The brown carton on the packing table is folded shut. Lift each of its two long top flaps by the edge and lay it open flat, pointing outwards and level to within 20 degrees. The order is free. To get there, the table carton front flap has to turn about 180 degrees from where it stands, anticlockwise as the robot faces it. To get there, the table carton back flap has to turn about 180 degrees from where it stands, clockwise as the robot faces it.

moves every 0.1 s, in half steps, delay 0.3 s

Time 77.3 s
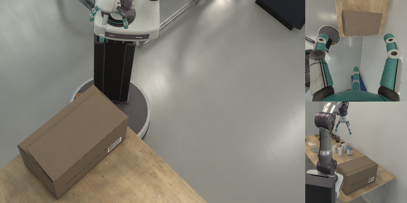C562 R498820481494594467405484473119t500431623i559534623m441534623e511789553

R497500498
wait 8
R498504499t500501500i499500500m501500500
R499520495499496502500t500512500i490494500m510494500
R501540491498490503500
R504556486498486503500t500510499i491495499m509495499
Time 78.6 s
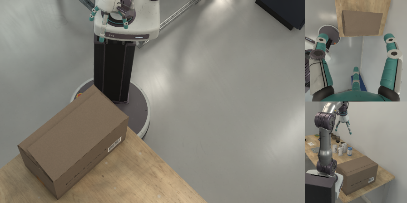C562 R498820481494594467405484473119t500431623i559534623m441534623e511789553

R505564484500484504500t500506499i491495499m509495499
R504570481499482506500t500506500i490494500m510494500
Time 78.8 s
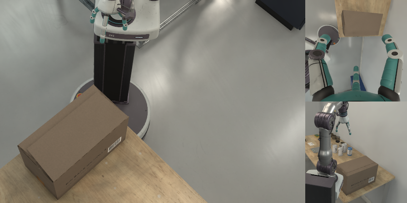C562 R499823481494594466406484471109t500439624i553531624m447531624e511789553

R505576480497482505500t500505500i489494499m511494499
R507582481496480507500t500506500i489494495m511494495
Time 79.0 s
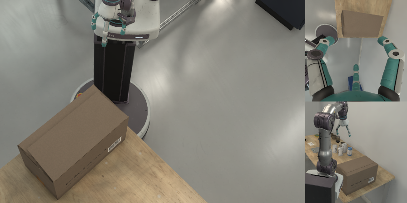C562 R499829479494594466408482466097t500444623i548528623m452528623e511789554

R508588479496478507500t500507500i489494491m511494491
R511592478496478507500t500508499i489494490m511494490
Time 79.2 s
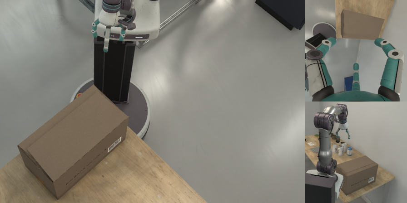C562 R500836477495593465410480460085t500448623i542524623m458524623e511789554

R511594478496478507500t500509496i496498495m504498495
R509596477496478507500t500509493i497498496m503498496
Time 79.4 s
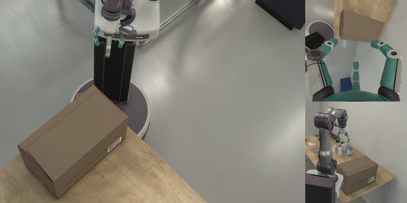C562 R501845476495593463414477454071t500452623i534520620m466520620e511789554

R510600476495476509500t500510491i498499498m502499498
R512600477495476509500t500511495i497498499m503498499
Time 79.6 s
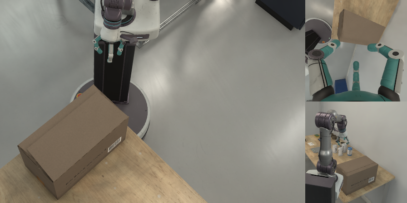C562 R502852474495592462417475450060t500456623i529517615m471517615e511789552

R512600477495476509500t500510498i488493494m512493494
R512598477495476509500t500498501i499500500m501500500
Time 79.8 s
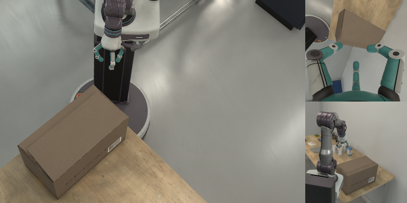C562 R503862472496592461422472444053t500462619i527516613m473516613e510789548

R511596478495478509500t500498497
R512594479496478507500t500500497i502501501m498501501
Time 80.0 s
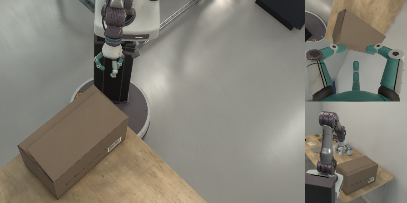C562 R504875469496591458430468437044t500470614i525514611m476514611e510789542

R511590481496480507500t500502498i503502501m497502501
R510586483496480507500t500501499
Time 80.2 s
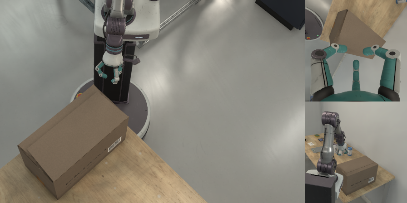C562 R505885467497590457436465432038t500470615i521512610m479512610e510791534

R510580483496482507500
R509574485496482507500
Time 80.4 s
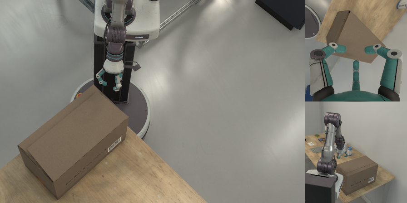C562 R507894465498590456442463427041t500471612i523513611m477513611e509794525

R508568486496484507500
R506560490497486505500
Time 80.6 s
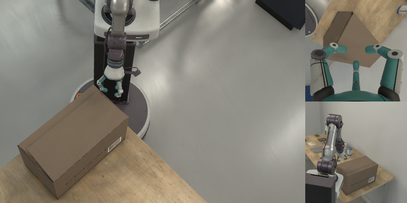C562 R508903463498589454448460424043t500471611i524514611m476514611e510798516

R505550491497490505500
R503530495496494502500
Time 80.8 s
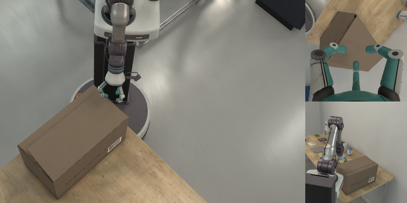C562 R509910461499588453454458422044t500471611i525514611m475514611e510803508

hold
hold
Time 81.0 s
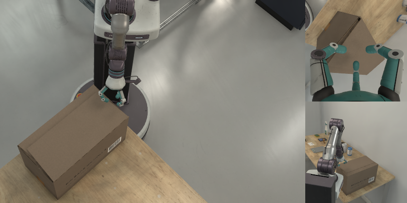C562 R510916460499588452458456420044t500471611i525514611m475514611e510808501

hold
hold
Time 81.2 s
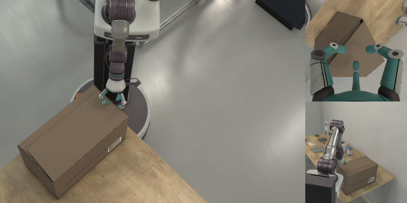C562 R510919459499587451460455420044t500471611i525514611m475514611e511812498

hold
hold
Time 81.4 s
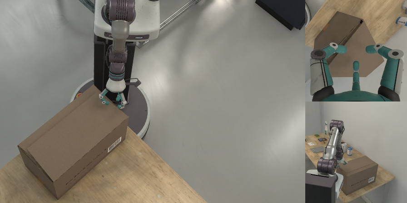C562 R510919460499587451460455420044t500471611i525514611m475514611e511812498

hold
hold
R496498502
hold
R495500501
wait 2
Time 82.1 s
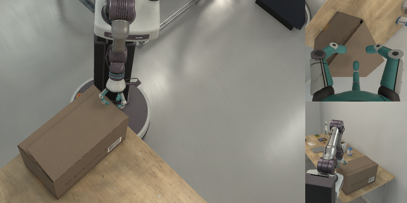C562 R510919460499587451460455420044t500471611i525514611m475514611e511812498

hold
R496522502
R493542500502502501500
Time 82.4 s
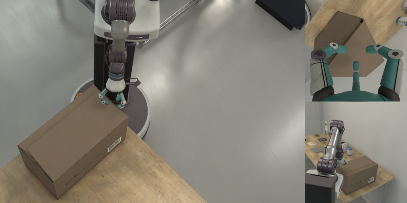C562 R510919460499587451460455420044t500471611i525514611m475514611e510812498

R489538496
R486520492500504500500
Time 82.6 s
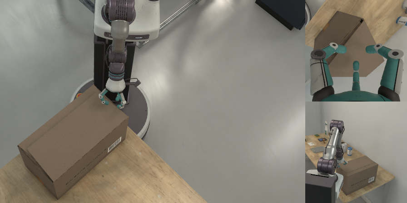C562 R510919460499587451460455420044t500471611i525514611m475514611e510812498

R488510493
R490508497
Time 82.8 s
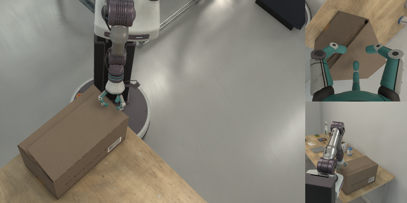C562 R509924460499588452460456420044t500471611i525514611m475514611e510816495

R494506499
R496506500
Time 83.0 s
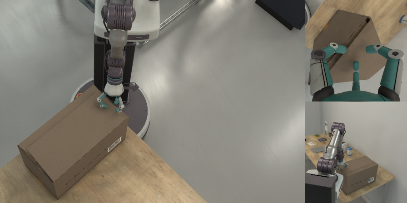C562 R508926458498588452459456421044t500471611i525514611m475514611e509818493

R496504500
R494500499500502500500
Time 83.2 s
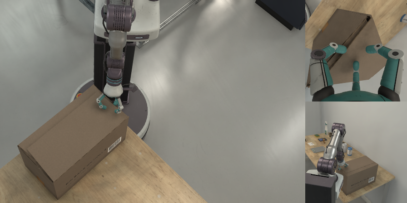C562 R508927458498588452459455421044t500471611i525514611m475514611e509819492

R492498498
R491494495
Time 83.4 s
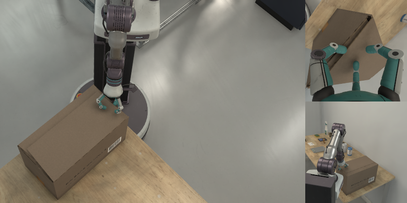C562 R508927458498588452458455421044t500472610i525514611m475514611e509819492

R493492496t500500501
R495490497
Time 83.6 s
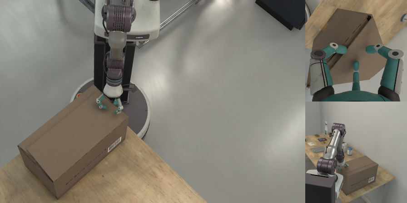C562 R507927458498588452458456421044t500471611i525514611m475514611e509819492

R497488498500498500500
R497482498499496502500
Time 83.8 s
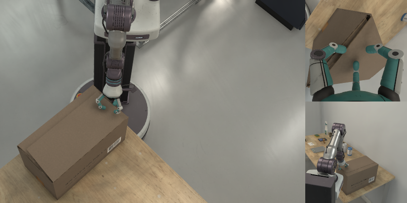C562 R507926457498588452458456421045t500471611i525514611m475514611e508819492

R498480499501496503500t500502499
R498480499501496503500
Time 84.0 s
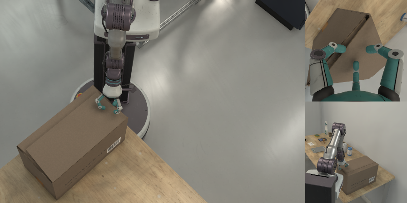C562 R507925457498588452458456421045t500470612i525514611m475514611e508818493

Rt500503499
R498494499
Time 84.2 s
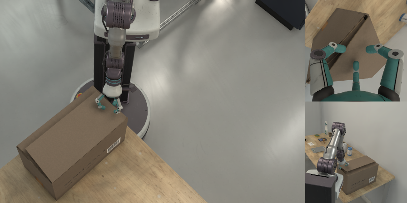C562 R507924457498588452459455420045t500470612i525514611m475514611e508817494

R498498499500500500500t500503499
Rt500502498
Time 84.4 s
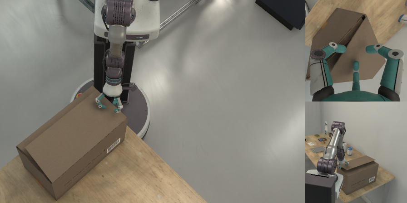C562 R507922456498588452461455420045t500470612i525514611m475514611e508815495

hold
hold
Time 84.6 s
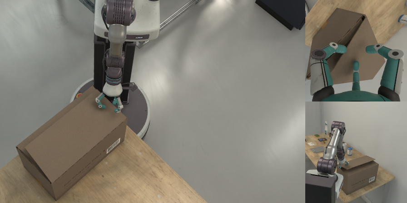C562 R507922456498588452461455420044t500471612i525514611m475514611e509815495

hold
R488498516496484511500
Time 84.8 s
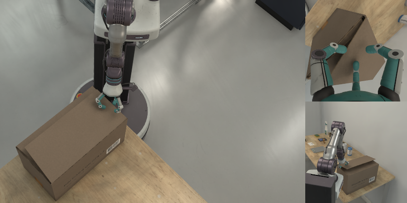C562 R507922456498588452461455420044t500472611i525514611m475514611e509815495

R477498530488468523500
R465498539487464529500
R454498538490472529500t500499501
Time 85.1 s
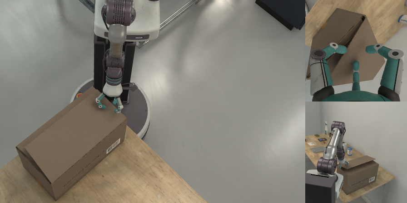C562 R507922456498588452461455420044t500472611i525514611m475514611e509815495

R445498530495488520500
R442496519497502512500
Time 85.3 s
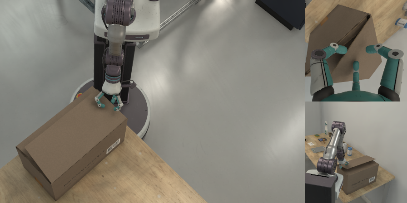C562 R505921459497586449473450418043t500473610i525514611m475514611e507815495

R445490509499508506500
R454482503499506506500
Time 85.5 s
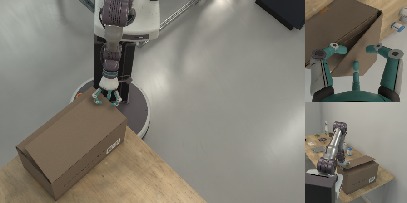C562 R501921462494583445487445418043t500472610i525514611m475514611e505816495

R470468491495488516500
R489454479493472524500
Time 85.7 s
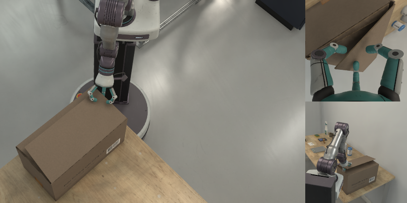C562 R496921464490582444490443418044t500472611i525514611m475514611e501816495

R501442471492468525500
R510432464490472520500
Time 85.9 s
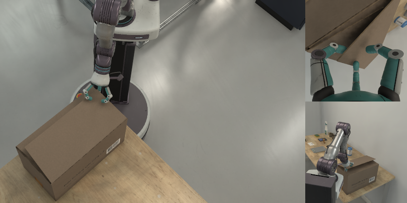C562 R491919465487582444490443419044t500472611i525514611m475514611e499815497

R521426457490478513500
R531422449490480508500
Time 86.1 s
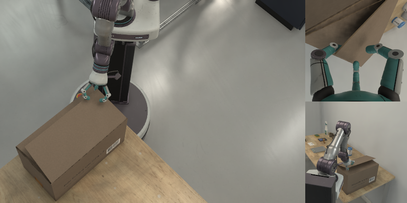C562 R490915463486579441502440420044t500471611i525514611m475514611e499812499

R543424440491482504500
R552430433491484499500
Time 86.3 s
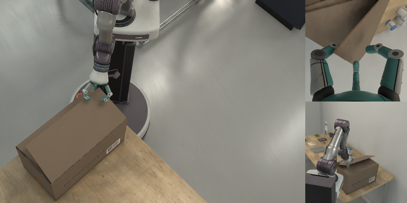C562 R491908459486577437514439422044t500471611i525514611m475514611e501807504

R561444427493486496500
R566456421495488492500
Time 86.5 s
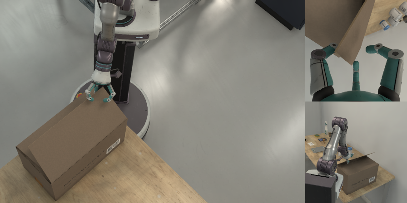C562 R494900454488574434522437425044t500471611i525514611m475514611e504803509

R573472418496492488500
R574488416497496486500
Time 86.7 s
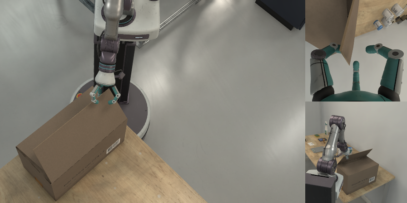C562 R499893447492572431526435429044t500471611i525514611m475514611e506800512

R574506416498498485500
R573522418499502483500
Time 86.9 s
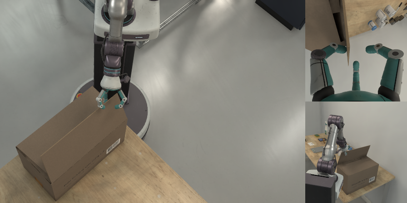C562 R505888439496571430528433431044t500471611i525514611m475514611e509800512

R568542422500506481500
R562558428501508479500
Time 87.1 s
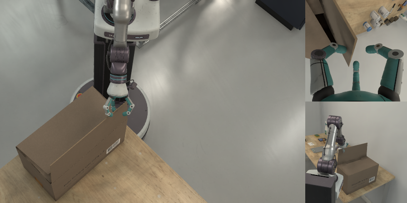C562 R513887430501571429526431432044t500471611i525514611m475514611e512802509

R553574436502510478500
R544584442502514478500
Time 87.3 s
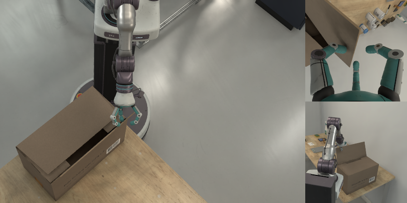C562 R518888424504571429523430432044t500471611i525514611m475514611e514807503

R531592456502516478500
R520592467502518478500
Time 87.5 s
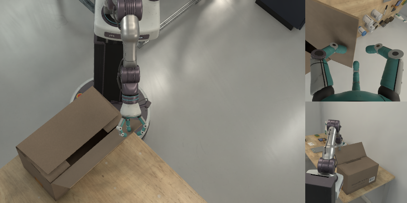C562 R526894414508571430515429431044t500471611i525514611m475514611e517814496

R509582482501516482500
R502566489502514485500
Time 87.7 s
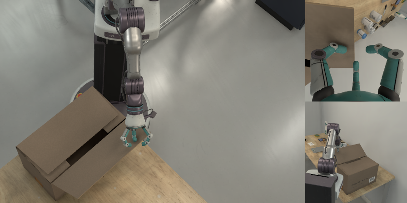C562 R531902408510571430507429430044t500471611i525514611m475514611e520822490

R498538499
R496514502
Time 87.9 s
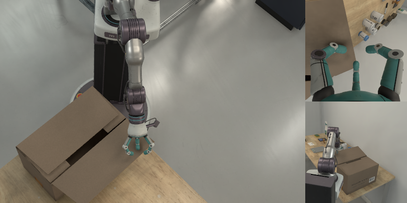C562 R534912404510571430497430429044t500471611i525514611m475514611e521831486

hold
R496500502
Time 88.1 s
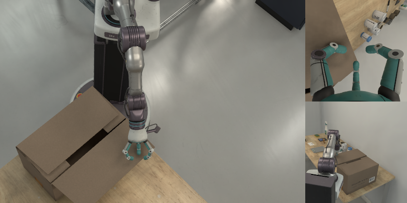C562 R534919402511571430490431428044t500471611i525514611m475514611e522837483

hold
R485484505505512491500
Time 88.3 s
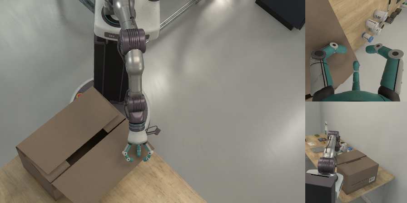C562 R534921402511571430488431428044t500471611i525514611m475514611e522838483

R465456512518532478500
R447446522527550467500
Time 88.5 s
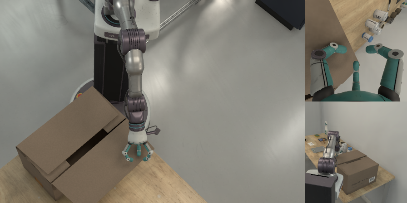C562 R534921402511571430488431429044t500471611i525514611m475514611e522839482

R437464527532558463500
R435488531533564464500
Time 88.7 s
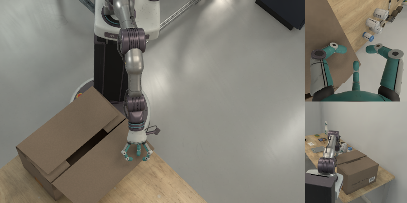C562 R533919403510572431482433428044t500471611i525514611m475514611e521838483

R435500531533568464500
R435504533532572466500
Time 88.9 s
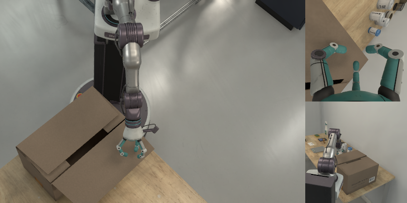C562 R527914405507578437460444427044t500471611i525514611m475514611e519832485

R436506536533574469500
R439508540532574470500
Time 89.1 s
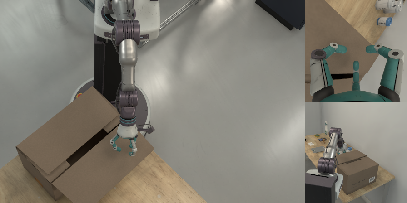C562 R523913407504582443444455431044t500471611i525514611m475514611e517830485

R442510542532576475500
R445512544530576478500
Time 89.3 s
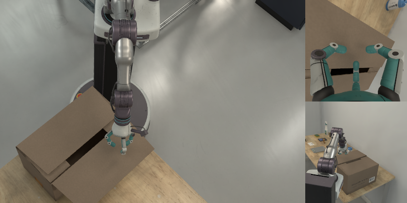C562 R515914412501589454419474447044t500471611i525514611m475514611e514830485

R447514545530576481500
R452516546529578483500
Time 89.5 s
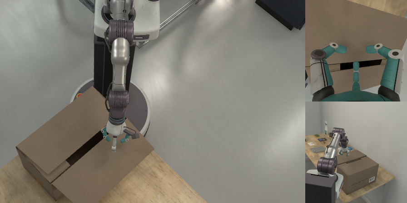C562 R510915416500593464406488469044t500471611i525514611m475514611e511830485

R454516545529578487500
R462514540527570490500
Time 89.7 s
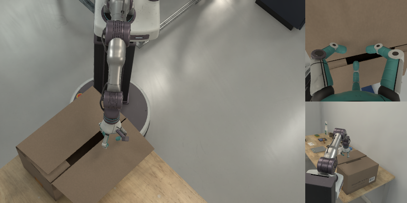C562 R505917420499597474400497494044t500471611i525514611m475514611e509831485

R469510533520556494500
R480506521514536497500
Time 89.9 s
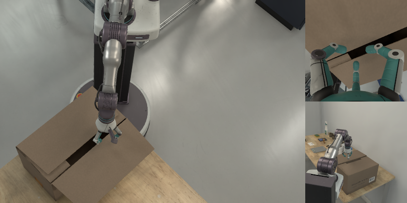C562 R500919425499599485402502521044t500471611i525514611m475514611e506833484

hold
R497500505503504499500
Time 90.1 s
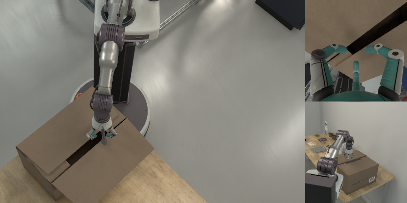C562 R497920429499600494410502544044t500471611i525514611m475514611e504835483

hold
hold
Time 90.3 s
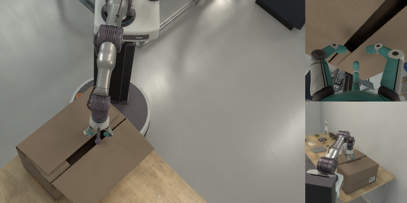C562 R496920430500600497415501552044t500471611i525514611m475514611e502836483

hold
hold
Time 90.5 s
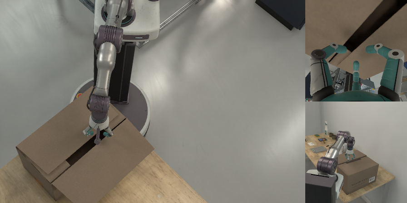C562 R495921431500600499416500554044t500471611i525514611m475514611e502837483

Rt500503502i499500502m501500502
Rt500516507i497498508m503498508
Rt500532508i494496515m506496515
Rt500543500i489493516m511493516
Rt500539492i490494510m510494510
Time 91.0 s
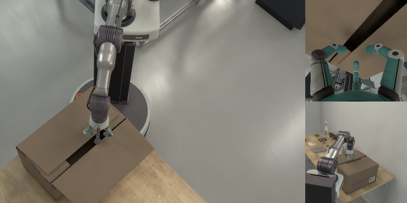C562 R495921431500600499416500554044t500472612i525514612m475514612e502837483

Rt500527489
Rt500511494i495497500m505497500
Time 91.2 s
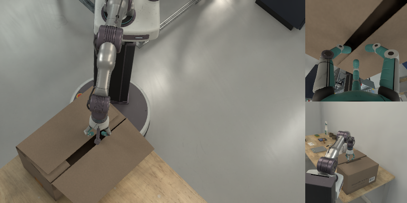C562 R495921431500600499416500554032t500487619i524514620m476514620e502837483

Rt500502499
Rt500495504i492495492m508495492
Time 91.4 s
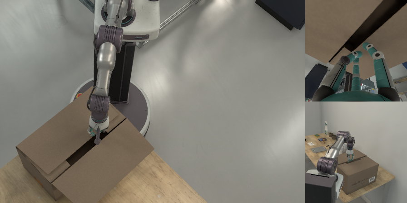C562 R495921431500600499416500554024t500509619i521512629m479512629e502837483

Rt500486508i495497480m505497480
Rt500477512i500500467m500500467
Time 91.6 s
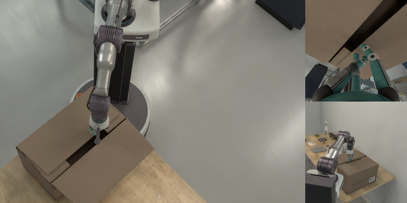C562 R495921431500600499416500554027t500526611i515509631m485509631e502837483

Rt500479509i504503469m495503469
Rt500485507i506504479m494504479
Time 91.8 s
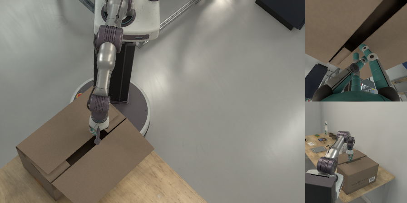C562 R495921431500600499416500554021t500524613i512507629m488507629e502837483

Rt500487507i501501490m499501490
Rt500494502i503502497m497501497
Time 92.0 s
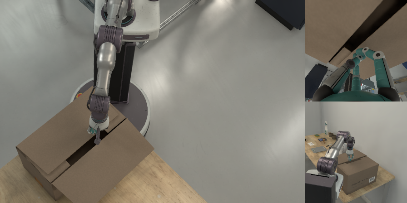C562 R495921431500600499416500554011t500519615i508504612m492504612e502837483

Rt500496501i501501498m499501498
R500508500
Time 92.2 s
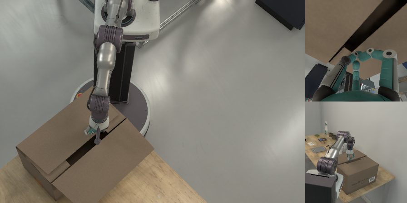C562 R495921431500600499416500554008t500506622i511506595m489507595e502837483

R503524495500504500500
R505536496
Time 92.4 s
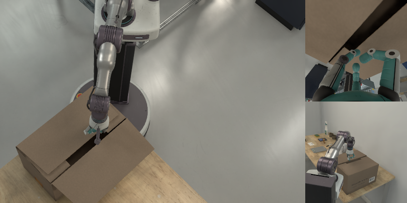C562 R495921431500600499416500554009t500503622i513508593m487508593e502837483

R504538498
R499534502498502499500
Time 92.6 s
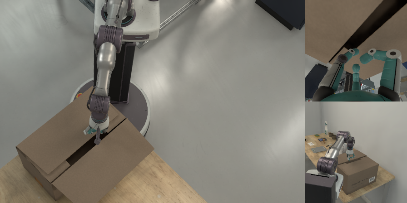C562 R495921431500600499416500554008t500500623i514508591m486508591e502837483

R496528502
R494520506
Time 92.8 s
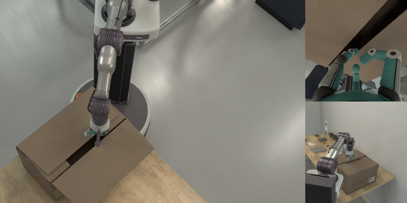C562 R496925430500600499416500555008t500500623i514508591m486508591e503841481

R493510508
R492502509500502500500
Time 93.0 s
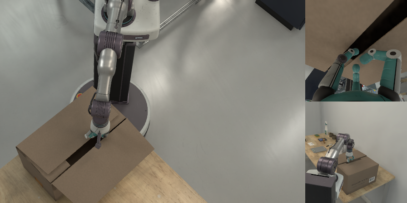C562 R497929430500600499417500555008t500500623i514508591m486508591e503843481

R489498510
R491492511498500499500
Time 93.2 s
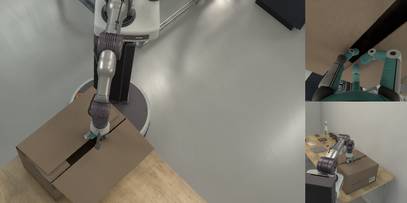C562 R496931430500600499417501556008t500500623i514508591m486508591e502844480

R492482509496496500500
R495470509493486500500
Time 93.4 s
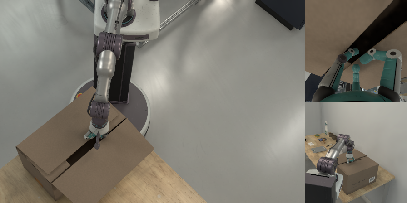C562 R496931431500600499417501556008t500500623i514508591m486508591e502844481

R495460509489470503500
R493450512488458504500
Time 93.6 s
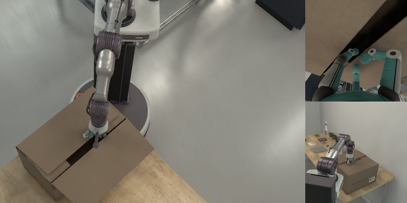C562 R495931431500600498417501556008t500500623i514508591m486508591e502843481

R487438518484450507500
R486446520486458508500
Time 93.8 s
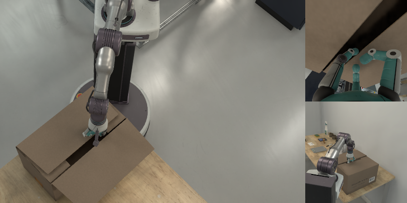C562 R494928432499600496415502553008t500499623i514508591m486508591e501839482

R492470514492478505500
Rt500502499
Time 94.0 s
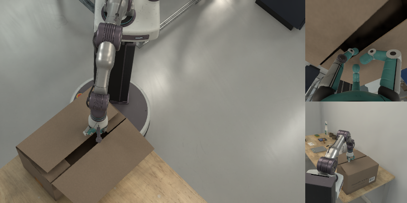C562 R494924432499600491409502540008t500499624i514508591m486508591e502833484

R497500501
hold
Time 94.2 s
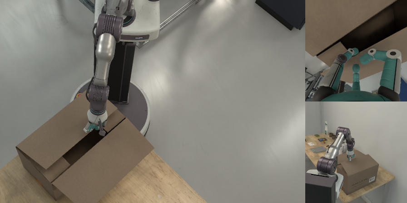C562 R493918434498599485403501525008t500499624i514508591m486508591e501826488

hold
R498498503500500500500
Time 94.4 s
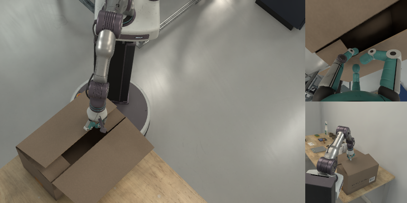C562 R493917434497599484403501522008t500499623i514508591m486508591e501825489

hold
hold
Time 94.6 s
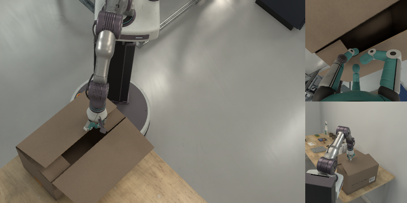C562 R492917434497599485403501522008t500500623i514508591m486508591e501825489

hold
R491486511492480505500
R482472522484460511500
R474454531478448517500
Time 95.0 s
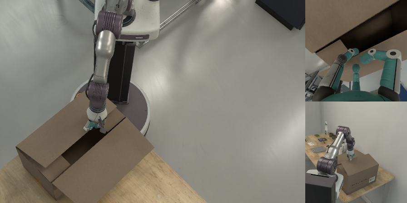C562 R492917434497599485403501522008t500500623i514508591m486508591e501825489

R468442537479448520500
R456430546481452524500
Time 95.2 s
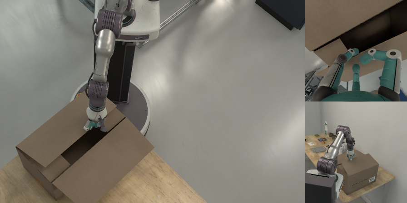C562 R492915435497598481401499514008t500500623i514508591m486508591e501824489

R446426554482456526500
R437430562485462528500
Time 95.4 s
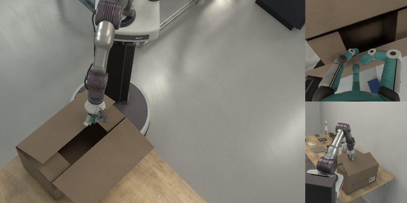C562 R489910438495596473400493496008t500500623i514508591m486508591e500817494

R430440570487470529500
R424456576491478527500
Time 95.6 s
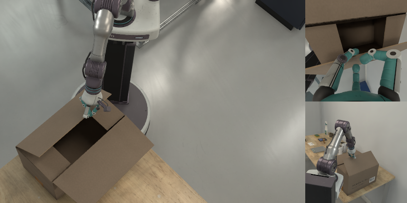C562 R485903442492593465403484480008t500500623i514508591m486508591e500810500

R420470578495486527500
R415484579496492526500
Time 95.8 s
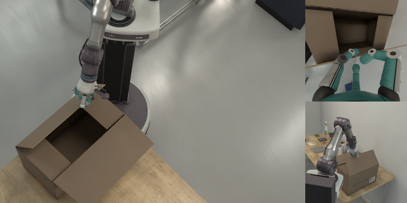C562 R479896448487590459409473469008t500501623i514508591m486508591e499804508

R412498580499496525500t500499501
R415516579500502523500
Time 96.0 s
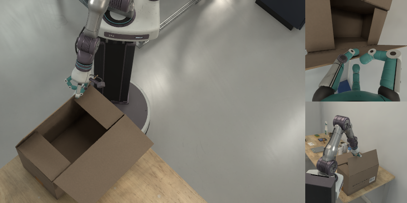C562 R472891456481587455414463464008t500501623i514508591m486508591e497799516

R417532576499508521500
R419550573498512520500
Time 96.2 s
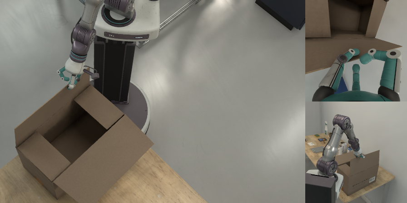C562 R464890463475585453419455463008t500501623i514508591m486508591e496797521

R425566567499514518500
R433580560498514515500
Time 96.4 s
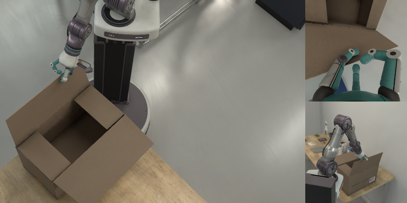C562 R457892471468582453422449463008t500500624i514508591m486508591e493796524

R440588553497514512500
R454592542498512511500
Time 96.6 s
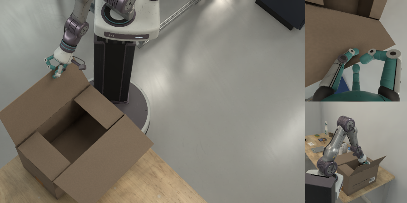C562 R449897478461579454424443467008t500500624i514508591m486508591e489798523

R464592532500508507500
R476584521499504506500
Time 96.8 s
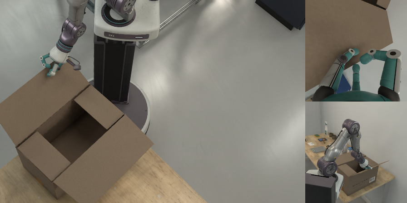C562 R445903482456578455426440470008t500500624i514508591m486508591e481803520

R486568512500502504500
R496540507
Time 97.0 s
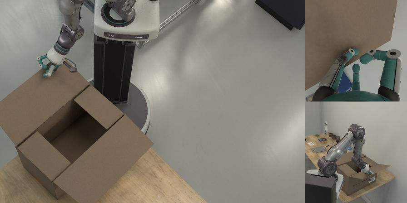C562 R439914487451575456427437473008t500500624i514508591m486508591e472811516

hold
R501502503
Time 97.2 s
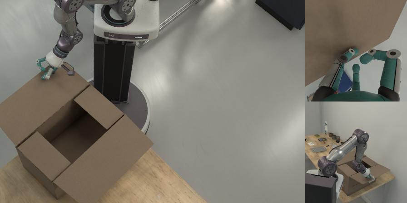C562 R437922489449574457428435474008t500500624i514508591m486508591e465820512

hold
hold
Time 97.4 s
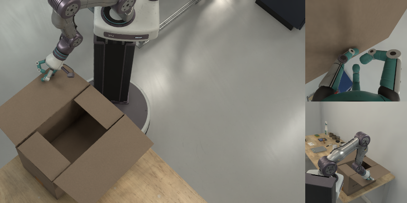C562 R437925489448574457428435474008t500500624i514508591m486508591e462825510

hold
hold
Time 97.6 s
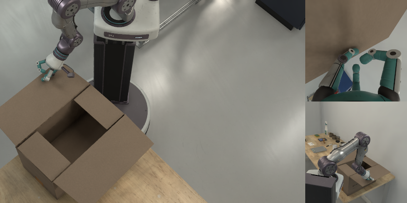C562 R437925490448574457428435474008t500500624i514508591m486508591e462826510

R502500501
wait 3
R500466500
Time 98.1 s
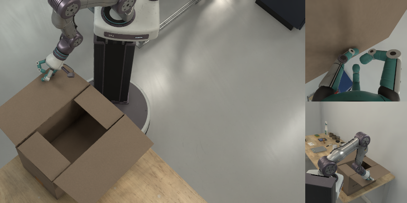C562 R437926490448574457428435474008t500500624i514508591m486508591e462826510

R500432500
R502406501
R503398502
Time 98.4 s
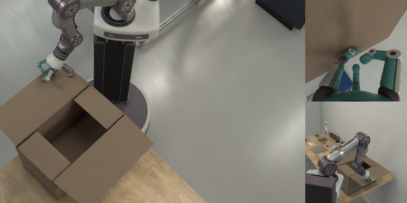C562 R437926490448574457428435474008t500500624i514508591m486508591e462826510

R502390501
R501392503
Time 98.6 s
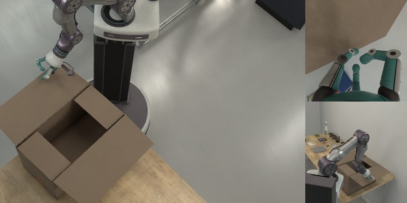C562 R437921489448574457428435474008t500500624i514508591m486508591e465819513

R499428502
hold
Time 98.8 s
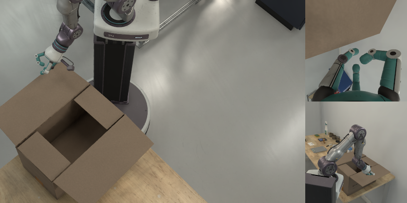C562 R437909490448574457428435474008t500500624i514508591m486508591e472809518

R497498498
hold
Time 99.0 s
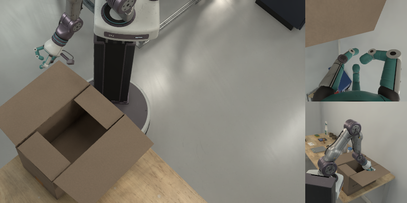C562 R437898490448574457428435474008t500500624i514508591m486508591e480801526

hold
R500500500
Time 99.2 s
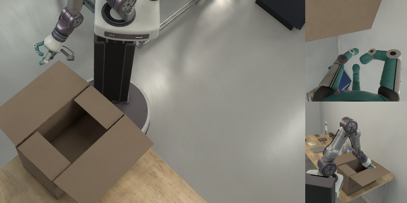C562 R437894490448574457428435474008t500500624i514508591m486508591e483798528

hold
Rt500490503i503502509m497502509
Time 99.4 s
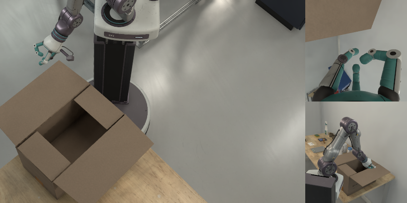C562 R437894490448574457428435474008t500500624i514508591m486508591e483798528

Rt500468507i515509526m485508526
Rt500446503i534519531m466519531
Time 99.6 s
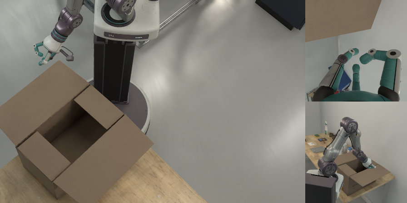C562 R437894490448574457428435474008t500500624i514508591m486508591e483798528

Rt500449498i540523521m460523521
Rt500462493i529516508m471517508
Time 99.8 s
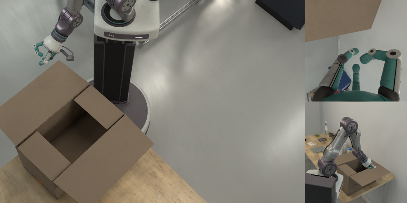C562 R437894490448574457428435474010t500498624i514508593m486508593e483798528

Rt500481494i516509499m484509499
hold
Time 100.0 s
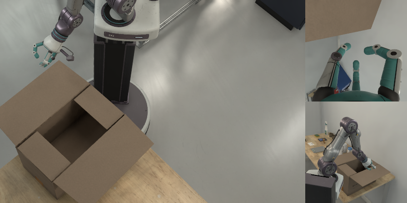C562 R437894490448574457428435474050t500469631i528516616m472516616e483798528

Ri503502499m497502499
hold
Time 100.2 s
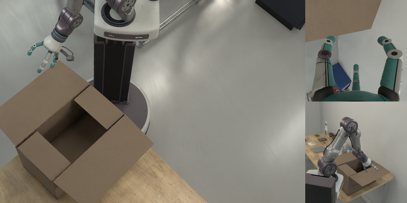C562 R437894490448574457428435474109t500439627i553531624m447531624e483798528

hold
hold
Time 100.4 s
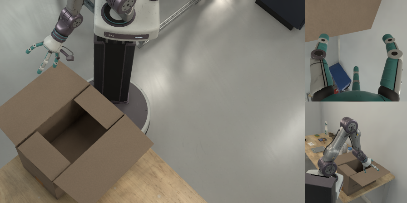C562 R437894490448574457428435474119t500432624i558533623m442533623e483798528

hold
hold
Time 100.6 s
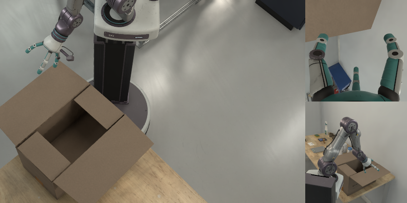C562 R437894490448574457428435474119t500431623i559534623m440534623e483798528

hold
hold
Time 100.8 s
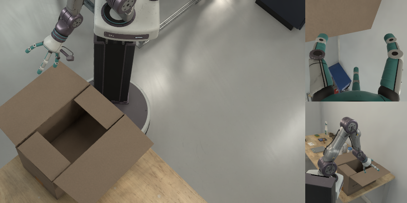C562 R437894490448574457428435474119t500431623i560534623m440535623e483798528

hold
hold
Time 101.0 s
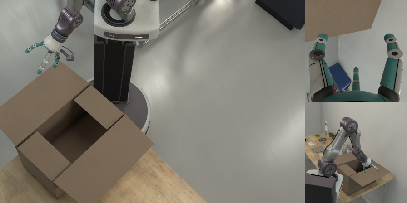C562 R437894490448574457428435474119t500431623i560534623m440535623e483798528

hold
hold
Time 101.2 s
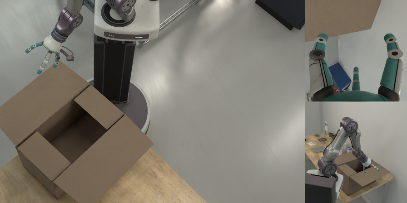C562 R437894490448574457428435474119t500431623i560534623m440535623e483798528

done
